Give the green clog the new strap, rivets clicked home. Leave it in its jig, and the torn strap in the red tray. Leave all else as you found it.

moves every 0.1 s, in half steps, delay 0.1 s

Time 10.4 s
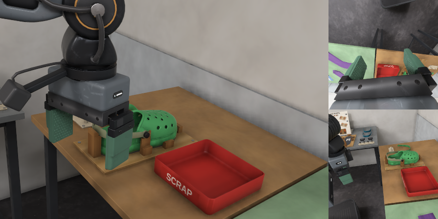C524 R478570360500600500415500553094e399516329

hold
B503500501
B512500504
B523500509
B534500514
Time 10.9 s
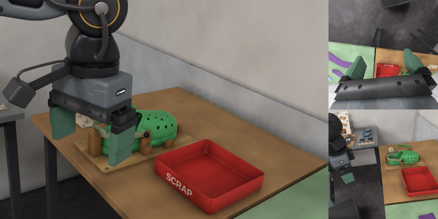C524 R479570363500600500415500553094e400516331

B544501518
B553501521
B559501522
R500500502 B563501523
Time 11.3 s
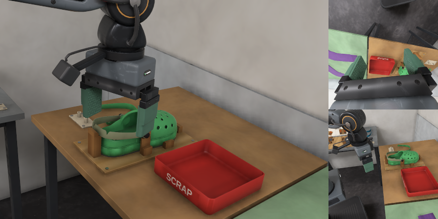C524 R487570386500600500412500548094e409516348

B565502525
B564502524
B562501522
B558501520
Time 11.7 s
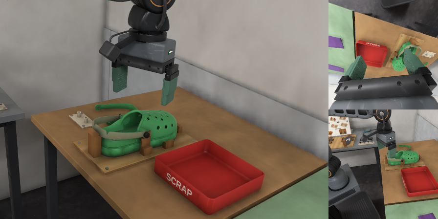C524 R495570418500600500409500541094e420516374

B551501520
B542501516
B533500511
R500500498 B522500507
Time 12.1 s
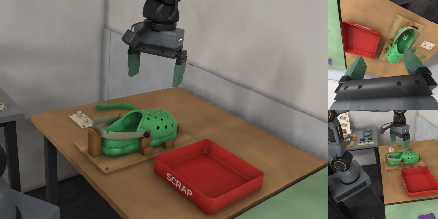C524 R500570443500600500407500536094e428516395

B510500504
hold
hold
hold
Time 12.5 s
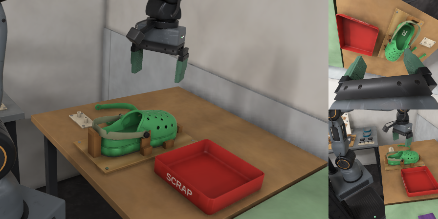C524 R501570447500600500406500535094e430516401

R500520504500480500460
R500544510500458500460
R500566516500438500460
R498580518500424500460
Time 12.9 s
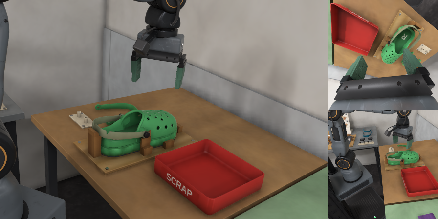C524 R501577448500600500401500515085e430516401

R498586518500418500460
R500586520500418500464
R500578518500430500500
R500568512502444500500
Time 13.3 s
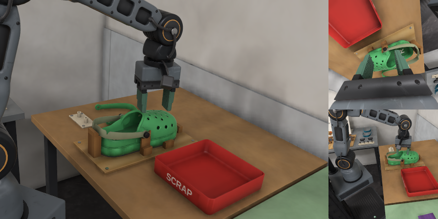C524 R501595453500600499410499456054e435517405

R498552506502466500500
R500536504500486498500
R500518502500496498500
hold
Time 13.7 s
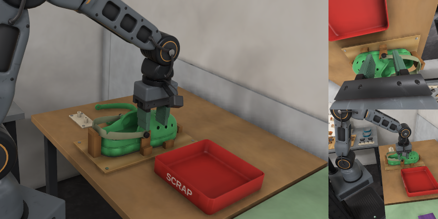C524 R501606454500600500422500437041e439518408

hold
R500500500
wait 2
R500524502500500500491
R502548506
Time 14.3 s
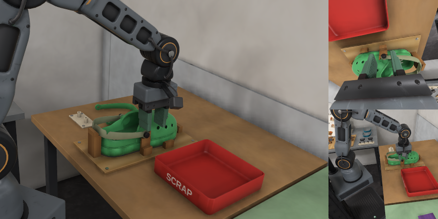C524 R501606454501600500422500437036e439519408

R502550506500500502500
R500536504
R500520502
hold
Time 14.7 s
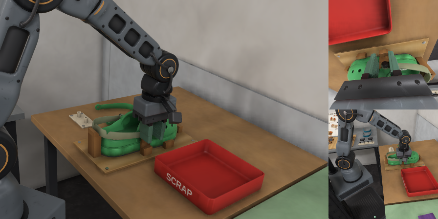C524 R501616455499600500422499437027e443520412

hold
R500498500500500500473
hold
R500500500
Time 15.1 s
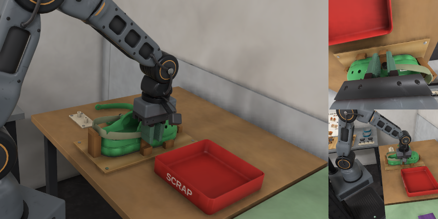C524 R501616455499600500422499437016e444521412

hold
hold
hold
R506500492
R514500484
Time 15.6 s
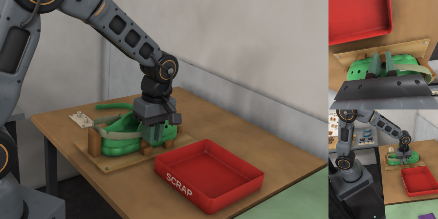C524 R501616455499600500422500437014e444521412

R518500480500500498500
R514500480
R502500476
R490502468
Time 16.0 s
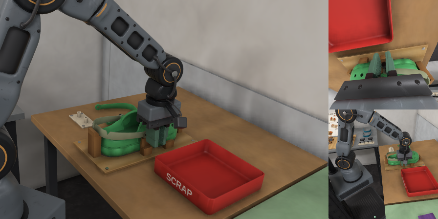C524 R504616451500600500422500437014e444521411

R475502452
R463504441
R465512445
R473526458
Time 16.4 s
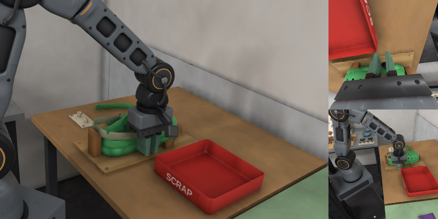C524 R498617440500600501422501437014e439518406

R486544474
R492552488
R498548496
R500536500500502500516
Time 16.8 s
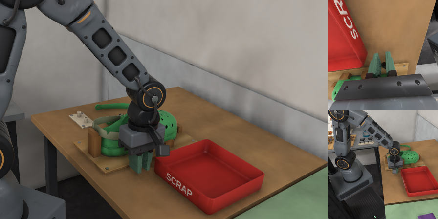C524 R495627435500600500422500437014e440518405

R500520500
hold
hold
hold
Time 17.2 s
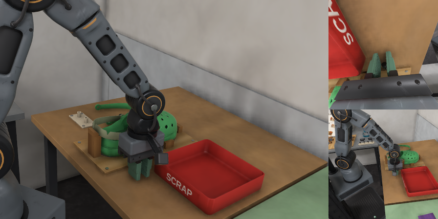C524 R495630435500600500422500438021e443519407

hold
hold
hold
hold
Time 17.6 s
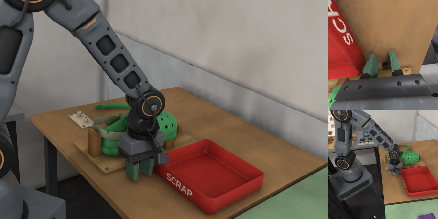C524 R495630435500600500422500438030e443519407

hold
hold
R500468500
R498432502500504500500
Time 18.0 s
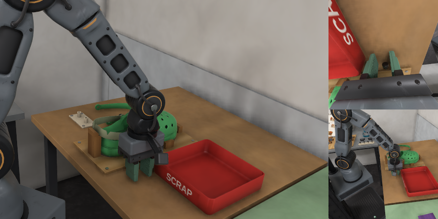C524 R495630435500600500422500438030e443519407

R492406514500526500500
R488400532500554500506
R483418548500582500500
R477442558500600500500
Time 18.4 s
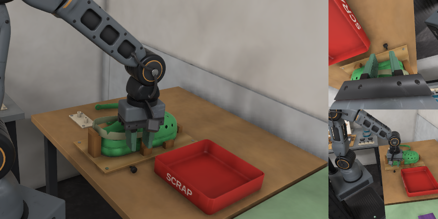C524 R493610440501600500407501462030e432516401

R475458562500608502500
R475464564500610502500
R477472564500610502500
R477480564502610500500
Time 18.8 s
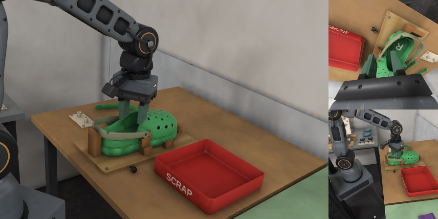C524 R488600453501600499409501541036e429516402

R475488562502610500500
R475494562500610500500
R477502564500610502500
R477508564502610502500
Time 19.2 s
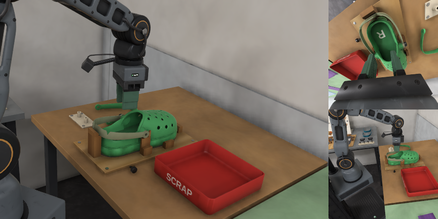C524 R482598467501600499469501595036e431517406

R475512562502610500500
R475516562500608500500
R479520556500600500500
R483524548502586500500
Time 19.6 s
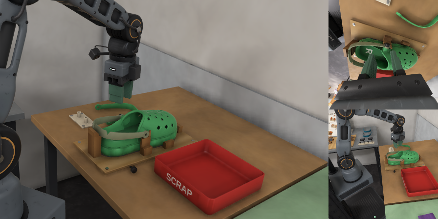C524 R477601481500600499548501588036e434519414

R488528532502558500500
R492528518502532500500
R498518506500514500500
hold
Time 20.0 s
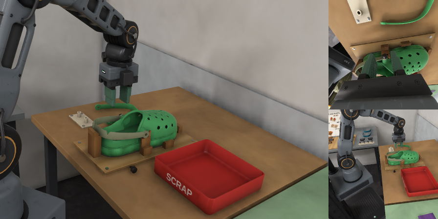C524 R475607487500600500578500563036e436521420

R500500500
hold
R500504500502500500491
R502522500
R504540500
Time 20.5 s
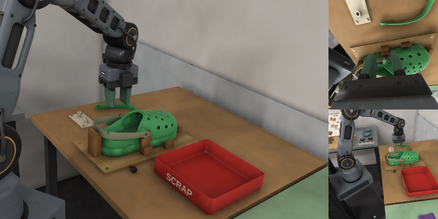C524 R475608487500600500578500563036e436521421

R504542500
R504532498
R502516498
R500506500
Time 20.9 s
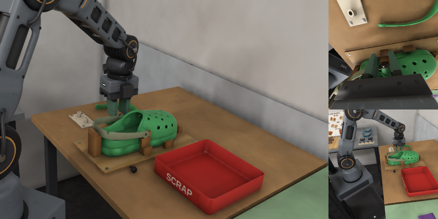C524 R475616487500600500578500563027e438523424

hold
R500500500500498500473
hold
hold
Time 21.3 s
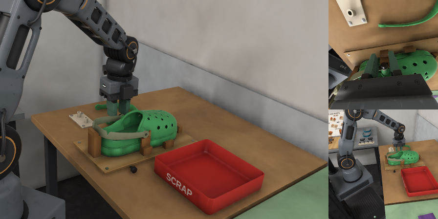C524 R475616487500600500577500563026e438523424

hold
hold
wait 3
R494500508
R488500516500502500500
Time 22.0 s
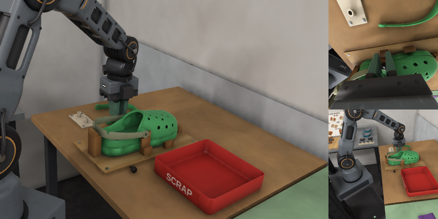C524 R475616487500600500577500563014e438523424

R482500522
R480500518
R474500504
R462502491
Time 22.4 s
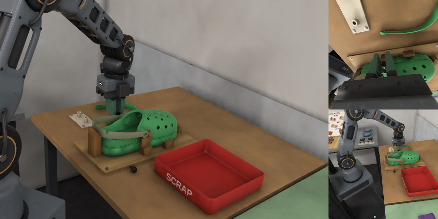C524 R472616490500600500578500563014e437523426

R440502477
R421504465
R423512465
R440524473
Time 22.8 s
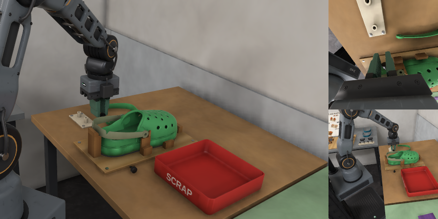C524 R460617486500600500578500563014e432520420

R462540483
R480552490
R494550498
R498538500500500502516
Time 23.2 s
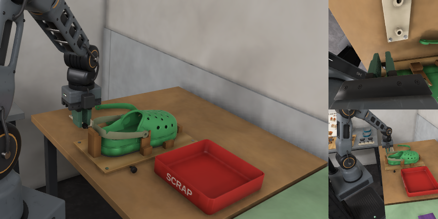C524 R450625482500600500578500563014e429520420

R500520500
hold
hold
R500500500
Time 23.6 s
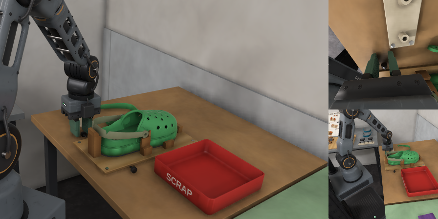C524 R450630482499600500578501563030e431521424

hold
hold
hold
hold
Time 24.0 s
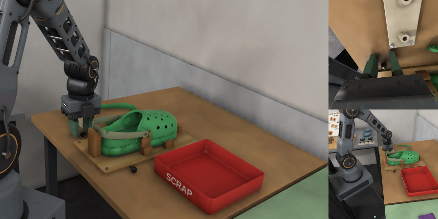C524 R450630482499600500578501563030e431521424

R500468500
R502434498
R506408488
R514400476498500502488
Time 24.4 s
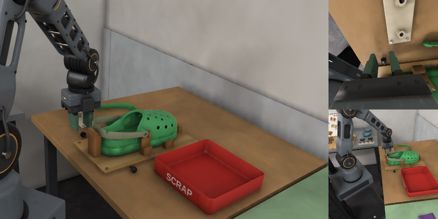C524 R450623481499600500578500563030e429519419

R531418448494500506500
R547448419492500508500
R555468405490502510500
R553478407490502510500
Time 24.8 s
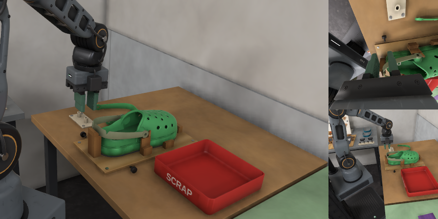C524 R456606471496600498578505563019e426516404

R543500427492500508500
R529524448494500504500
R516536472496500502500
R506536490496500502488
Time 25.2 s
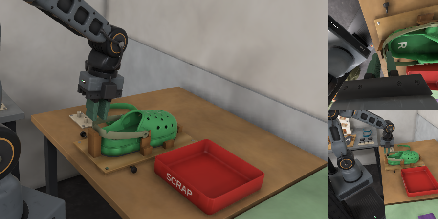C524 R466605455490599493578512561018e424515400

R502522500498500500500
R500508500
hold
hold
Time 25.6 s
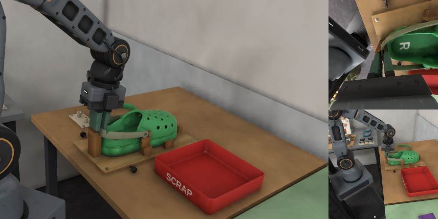C524 R466610453489599491578514561006e426516402

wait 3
R500502500
hold
hold
R500470500
R500440500
R502428498
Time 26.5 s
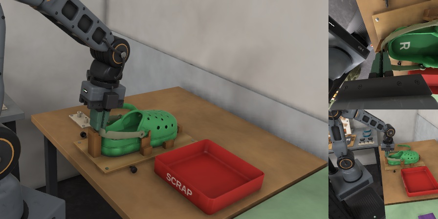C524 R466608454489599491578514561005e425516401

R512434494
R544450481502500498500
R578468469504500496500
R603488460504498496500
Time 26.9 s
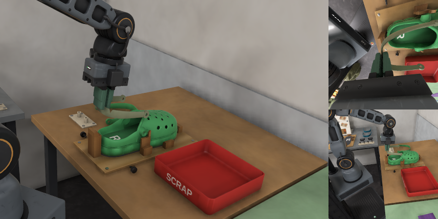C524 R471594452490599492578513561005e422515396

R617504454502498494500
R623516450504498492500
R623524450504498492500
R619534450504500494500
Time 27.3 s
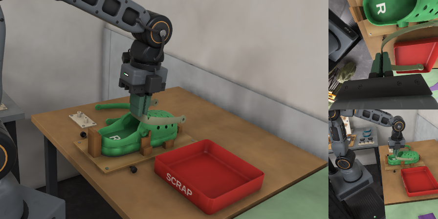C524 R495594442494600496578508563005e430516401

R615542452504500494500
R603548458504498492500
R583556467
R560564477502500496500
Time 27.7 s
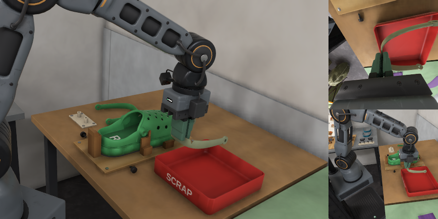C524 R519602432498600499577503563005e447520405

R538570485
R518574494
R506574498500500498500
R502562500
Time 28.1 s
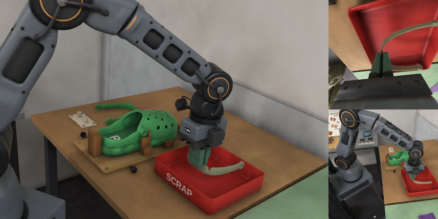C524 R528617428499600500577501563005e458525407

R500544500500500498510
R500524500
hold
hold
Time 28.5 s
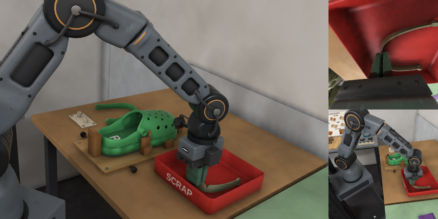C524 R529627428500600500577500563005e462528408

hold
hold
hold
hold
R498468502
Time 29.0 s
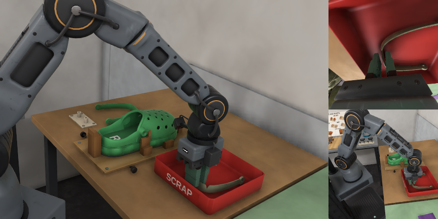C524 R529627428500600500577500563015e462528408

R496436508
R485418534500502500500
R471420566500504502500
R459436595500506502500
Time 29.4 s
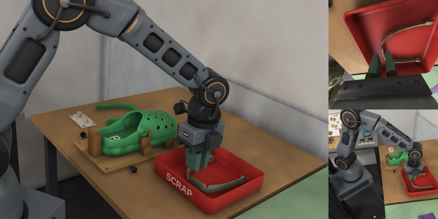C524 R527615432500600500578500563015e456525407

R454456611500508500500
R450468619500508500500
R446476621500508500500
R448484621502508502500
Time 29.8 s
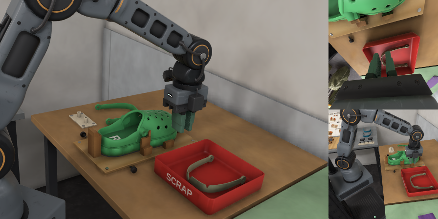C524 R517604454500600499581500559015e450523413

R448490623502508502500
R448500625500508500500
R446508625500508500500
R448516623502508502500
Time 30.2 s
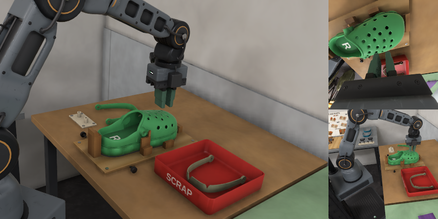C524 R506601481500600499584500554015e449526423

R448520621502508502500
R450528621502508500500
R450534617502508500500
R458542601500506500500
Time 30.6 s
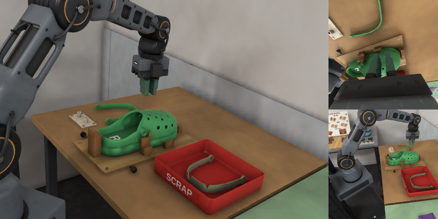C524 R494605507500600500588501548015e449535439

R467548579500504500500
R483548546502504500500
R494542520
R500526506
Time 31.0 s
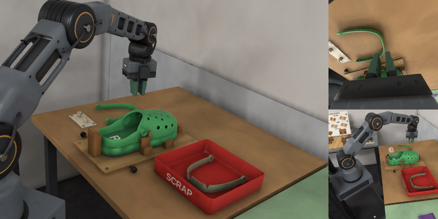C524 R487614524500600499589501545015e449546451

hold
hold
hold
R500526500
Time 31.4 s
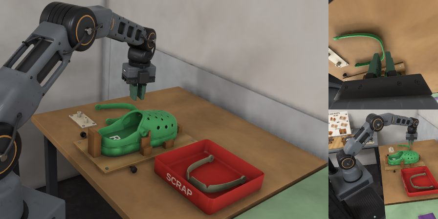C524 R487618525500600500590500545015e450547452

R498550500500498500500
R498554500
R498538500
R500520500
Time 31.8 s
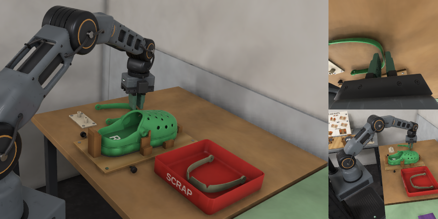C524 R486626525499600500589501545015e450550453

hold
hold
R500500500500500500493
hold
hold
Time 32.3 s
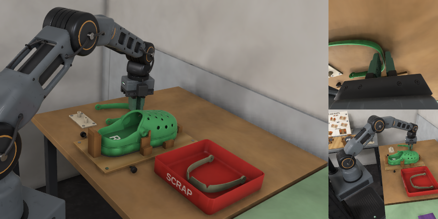C524 R486629525500600500589500545015e451550454

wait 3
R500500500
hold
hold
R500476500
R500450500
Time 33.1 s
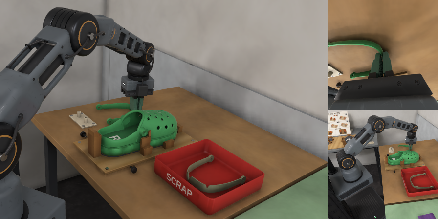C524 R486629525500600500589500545006e451550454

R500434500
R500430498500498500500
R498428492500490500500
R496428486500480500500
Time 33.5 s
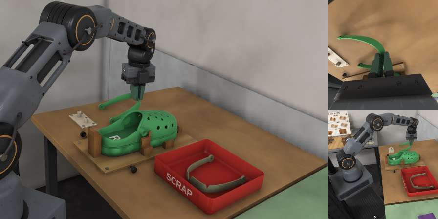C524 R486616525500600500589500546008e449547451

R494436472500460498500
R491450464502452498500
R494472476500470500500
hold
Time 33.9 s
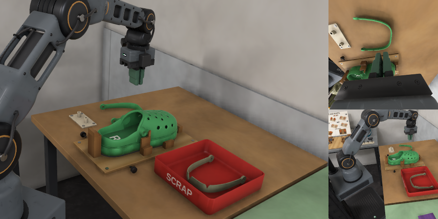C524 R485602520501600501574499567005e446538445

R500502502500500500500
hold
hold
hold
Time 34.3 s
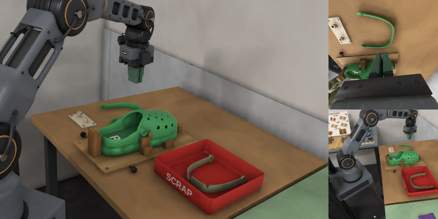C524 R485601519501600501571499570005e446537444

R508522512500514500495
R518544526498528500510
R525562534498536502500
R523564534500538502500
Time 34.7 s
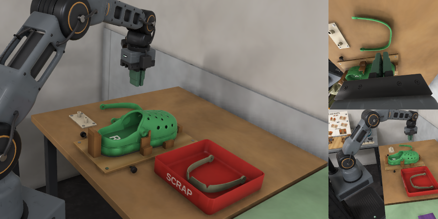C524 R486606522501600500578499562005e448541447

R516552524500526500500
R508538512500514500500
R502518504
hold
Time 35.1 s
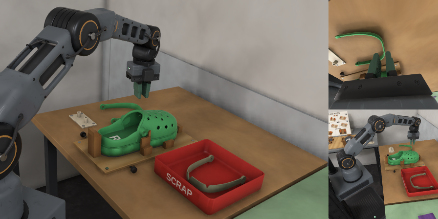C524 R490617527500600500589500545015e451550453

hold
hold
R500526502
R500550502500498500500
R500552502
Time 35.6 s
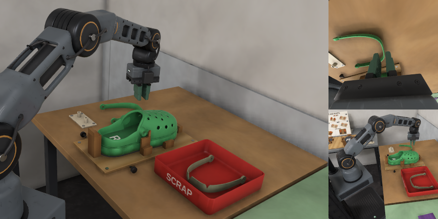C524 R490620527500600500589500545015e452551454

R500538500
R500520500
hold
hold
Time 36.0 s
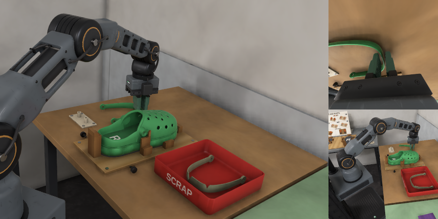C524 R490628527500600500589500546015e452554455

R500500500500498500492
hold
hold
hold
hold
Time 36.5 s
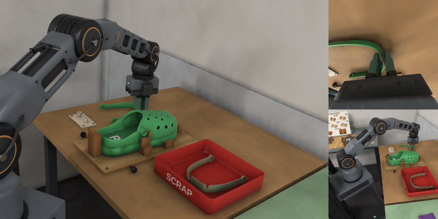C524 R490628527500600500589500546010e452554455

hold
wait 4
R500476500
R500450500
R498434500
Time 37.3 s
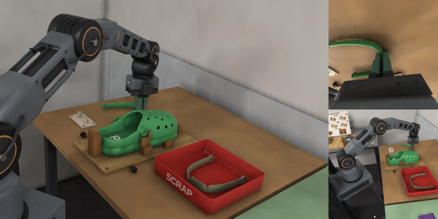C524 R490628527499600500589501546005e452554455

R498430498
R498428492500492500500
R496428484500480498500
R492436470500460498500
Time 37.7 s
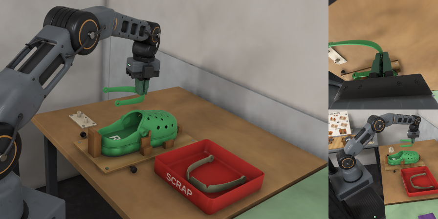C524 R490612527500600500587500548005e451549452

R485444456502442498500
R483450440502424498500
R479458432502410498500
R477464428502406498500
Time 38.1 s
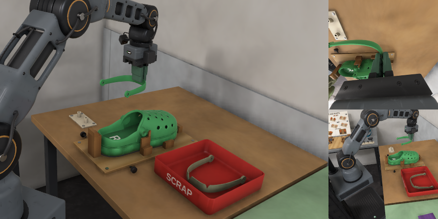C524 R487599518501600502560498580005e446537442

R477468428504404500500
R477472428504404500500
R477476428502404500500
R475480426502402502500
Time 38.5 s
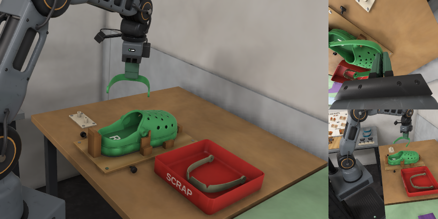C524 R482592502500600506492494600005e440525427

R477486426502402502500
R477492426502402502500
R477496426502402504500
R477500424500404504500
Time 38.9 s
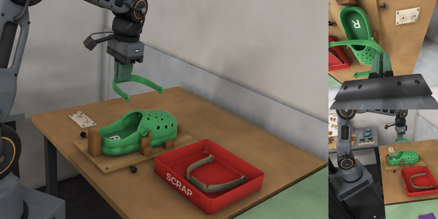C524 R477588486495600506427492568005e433519414

R475506424500404504500
R475510424500402504500
R479512426498404504500
R481518432496412504500
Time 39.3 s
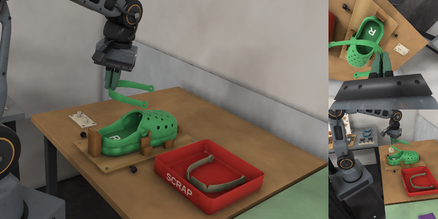C524 R471589469489599501401489501005e427516403

R483524440498422504500
R487534454498440502500
R490544468498458500500
R496544484498478500500
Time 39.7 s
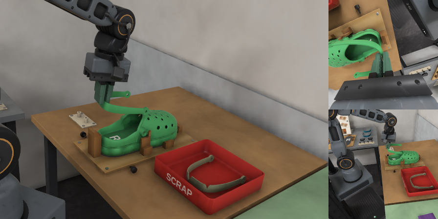C524 R468595456488599493417487446005e423515398

R500536494500492500500
R500522498
hold
hold
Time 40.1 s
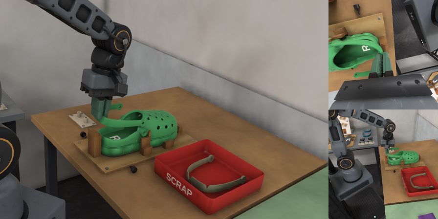C524 R467602454489599492423486438005e424515399

hold
R504508500506502508500
R506518500510502514500
R506522500508502510500
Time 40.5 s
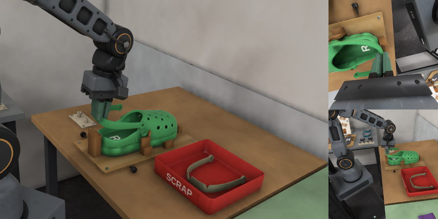C524 R467603454487599493423486438005e424515399

R502520500504500504500
R498514502
R496508504498500500500
R496506504496500498500
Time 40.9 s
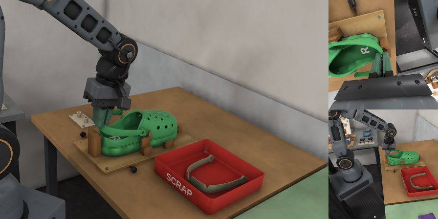C524 R468608454482598497423484438005e426516401

R498508502494500494500
R500512500492498492500
R502512498492498492510
R502508498494500496500
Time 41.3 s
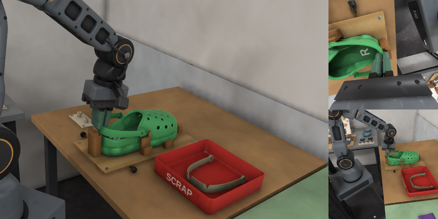C524 R467610454487599492423484438005e427516402

R500504500
hold
R500500500
hold
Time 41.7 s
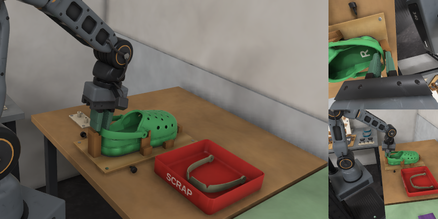C524 R467611454488599490423484439015e428516403

hold
hold
R502476498
R510454492
R530460478504500496500
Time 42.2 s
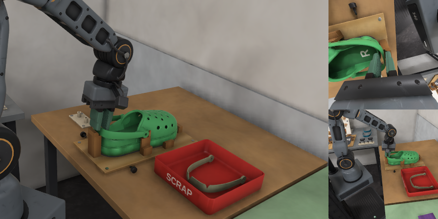C524 R468609454487599490423484439015e427516402

R551480465506500492515
R573502449508500490500
R589518439508498488500
R587530441508498488500
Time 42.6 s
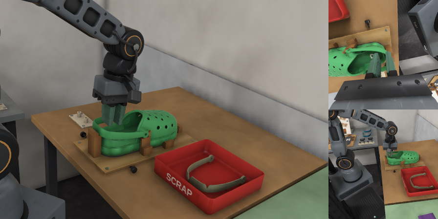C524 R478603447492600495422491438020e425515399

R573540449508500490500
R549556465504500492500
R528566482
R510558494500500498500
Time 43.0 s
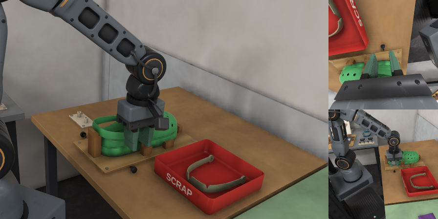C524 R494612436499600500422499437030e432516401

R502540498
R500520500
hold
hold
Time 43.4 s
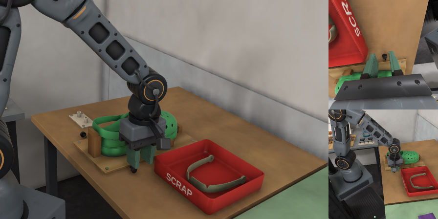C524 R495621435499600500422500437030e437517404

hold
R498522500
R498542500
R500542500
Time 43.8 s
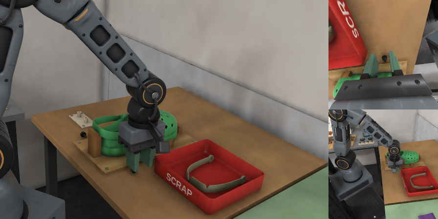C524 R495625435500600500422500437030e438518404

R498530500502500498500
R498516500
hold
hold
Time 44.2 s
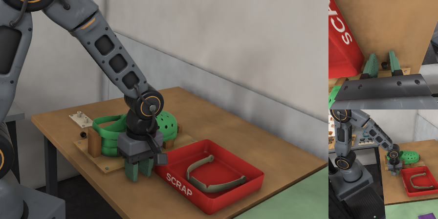C524 R494630435500600501422501437030e442519407

R500498500500500500470
R500500500
hold
hold
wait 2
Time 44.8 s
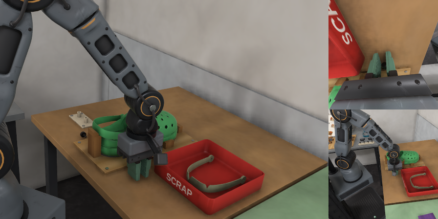C524 R494630435500600501422501437015e442519407

hold
hold
R500476500
R502450502
R506436508
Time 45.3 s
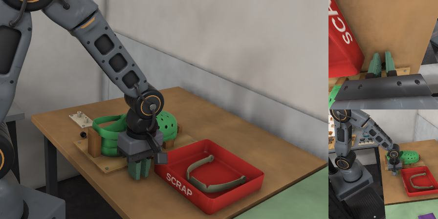C524 R495628435500600501422501437014e441519406

R514442518
R527464534
R537486545498500502500
R539498553
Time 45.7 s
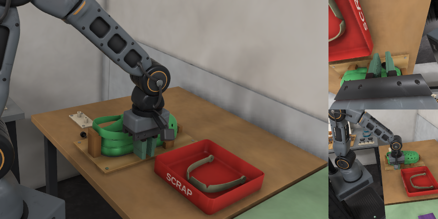C524 R498617439501600501422501437014e437518404

R533500551
R515500542
R500500530
R494500518
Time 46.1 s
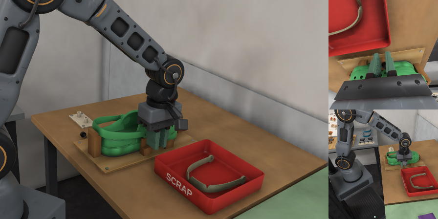C524 R504617449499600499422499437014e444520410

hold
hold
hold
R498500500
R496500504
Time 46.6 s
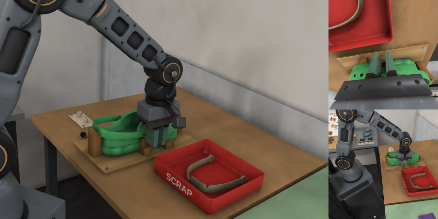C524 R503617452500600500422500437014e445521411

R494500508
R492500508
R492500508
R494500508
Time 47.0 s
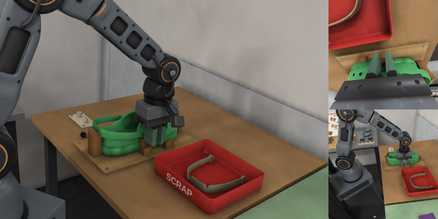C524 R502617453500600500422500437014e444521412

R494500508
R494500510
R494500510
R494500510
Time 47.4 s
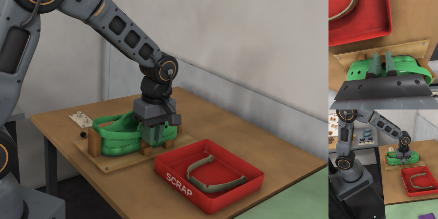C524 R501617455500600500422500437014e444521412

R494500508
R496500508502500500500
R500500502
hold
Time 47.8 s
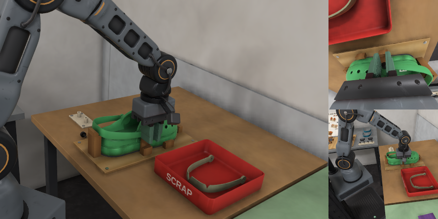C524 R500616455500600499422500437014e443521412

R500500502500500500500
hold
hold
hold
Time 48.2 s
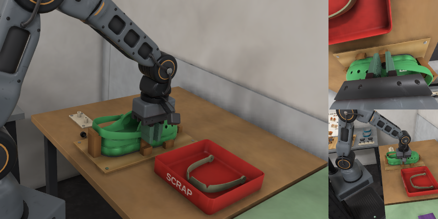C524 R500616455500600500422500437014e443521412

R502500500502500500500
R504500498
hold
R502500498
R502500498
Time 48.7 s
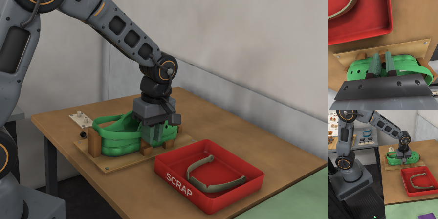C524 R501616455500600500422500437014e444521412

hold
hold
hold
R502500498500500500512
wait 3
R500500500
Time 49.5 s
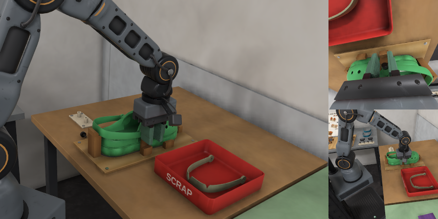C524 R501616455500600501422500437026e444521412

R498500502
R498484502
R498456500500502500500
R490432504500518500500
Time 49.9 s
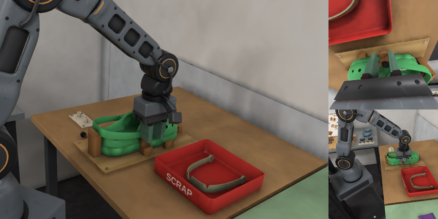C524 R501614455500600500422500437026e443520412

R474424512500546500500
R458434521500572500504
R448456527500590500500
R444476529500598502500
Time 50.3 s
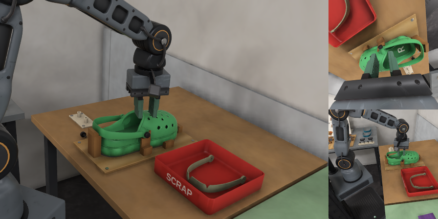C524 R494599458501600501404501473026e435517407

R442488529500602502500
R442492529500602502500
R442496531500602502500
R442504531500604502500
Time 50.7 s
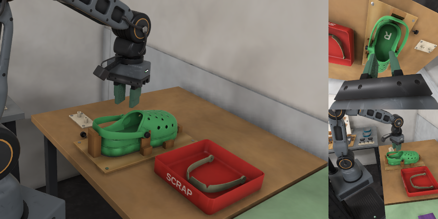C524 R482596465501600500412501548030e430516405

R444510529500604502500
R444516529500602500500
R442522529500602500500
R442528531502602502500
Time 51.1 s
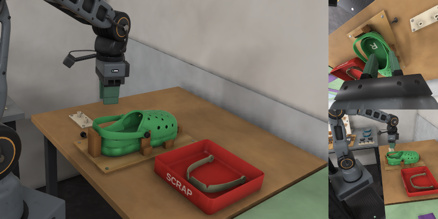C524 R469599471501600499471501596030e427516405

R444532531502602502500
R444538529500600500500
R446544527500598500500
R454550523502584500500
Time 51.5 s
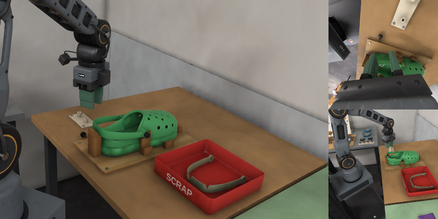C524 R457607478500600499545500589030e427517408

R466558519502564502500
R478558512500542502500
R490548506
R498530502502504500500
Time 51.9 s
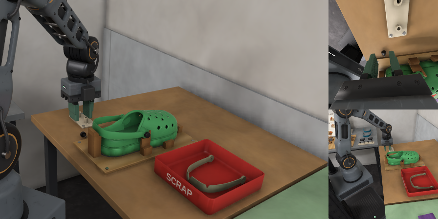C524 R450619481500600499578501563030e428518415

R500512498
R500502498
hold
hold
R500520502
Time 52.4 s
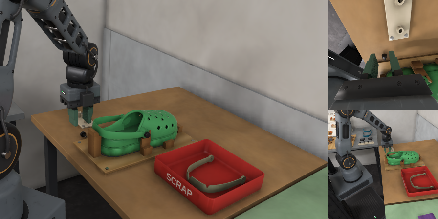C524 R450621481500600500578500563030e429519418

R500540502
R500542500498498500500
R500530500
R500516500
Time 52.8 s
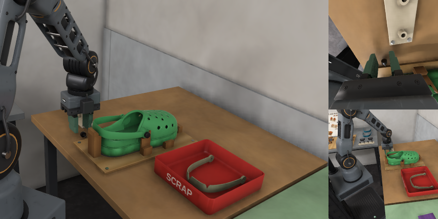C524 R450628481500600500578500563030e430521422

R500506500
hold
R500500500500500500470
hold
R500500500
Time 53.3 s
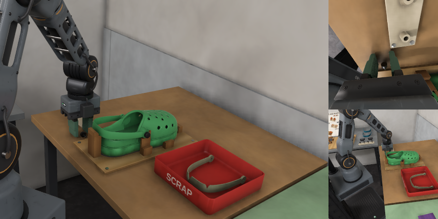C524 R450630481500600500577500563030e430521423

hold
hold
hold
hold
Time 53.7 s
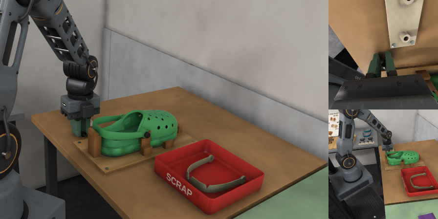C524 R450630481500600500577500563015e430521423

hold
R500472500
R504446502
R514436508
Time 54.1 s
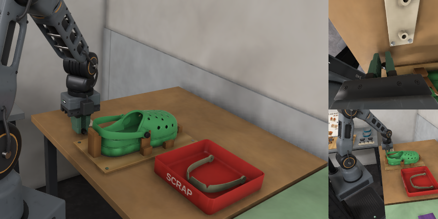C524 R450626481500600500577500563014e430521422

R530444518
R552466529500502500500
R571488537
R575500537
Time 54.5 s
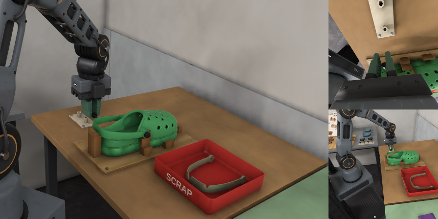C524 R458616486500600500578500563014e431520419

R566500529
R550500513
R534502495
R516500492
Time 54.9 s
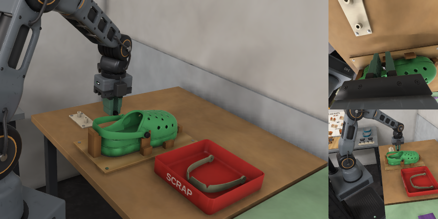C524 R471616491500600500578500563014e437523426

hold
R500500500
hold
hold
R502500496
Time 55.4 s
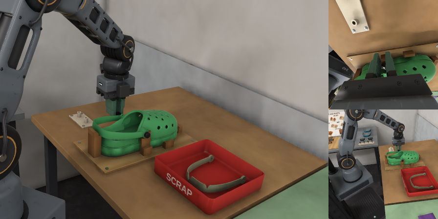C524 R473616490500600500578500563014e438523426

R506500492
R508498492
R508500492
R506500490
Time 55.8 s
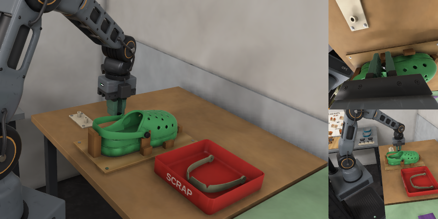C524 R474616489500600500578500563014e438523425

R506500490
R506500492
R508500492
R508500492
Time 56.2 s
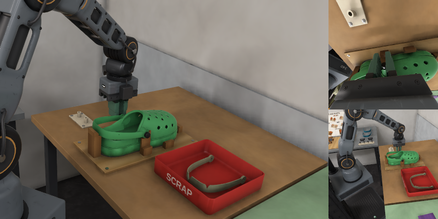C524 R475616487500600500578500563014e438523424

R508500490
hold
R500500500
hold
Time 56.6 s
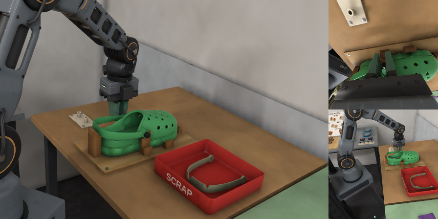C524 R475616486499600501578500563014e438523423

hold
R502500498
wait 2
R500500502
R498500504
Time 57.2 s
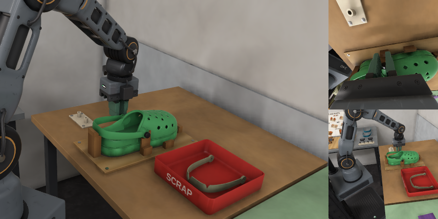C524 R475616486500600500578500563014e438523424

R496500504
hold
hold
hold
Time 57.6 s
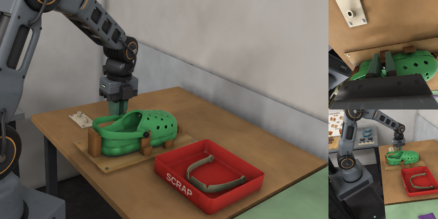C524 R475616487500600500578500563014e438523424

hold
R498500500500500500512
hold
hold
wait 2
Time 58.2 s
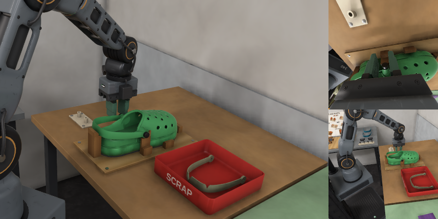C524 R475616487500600500578500563026e438523424

R502500500
R500484502500500502514
R498454502
R490426508
R480408516
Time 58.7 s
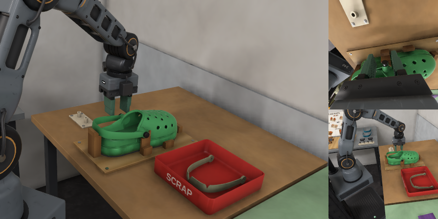C524 R475612487499600500578501563040e437522422

R470402524
R464404529
R468422526500498500500
R478444518
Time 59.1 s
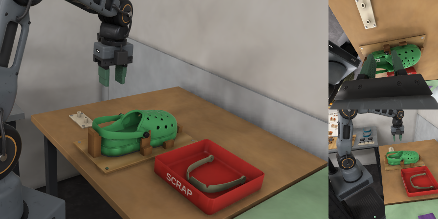C524 R469591492499600500578500563040e433520418

R486468510
R494488504
hold
hold
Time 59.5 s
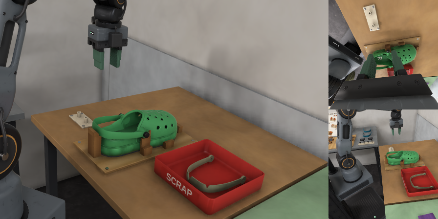C524 R465583495500600500577500563040e431519418

hold
hold
hold
hold
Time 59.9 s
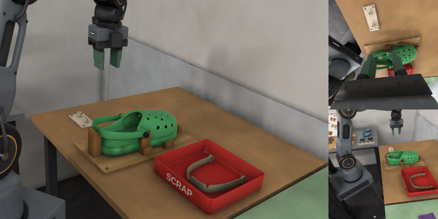C524 R466583495499600500578500563040e431519418

hold
hold
hold
hold
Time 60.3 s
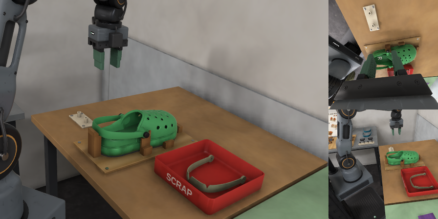C524 R466583495499600500578500563040e431519418

done
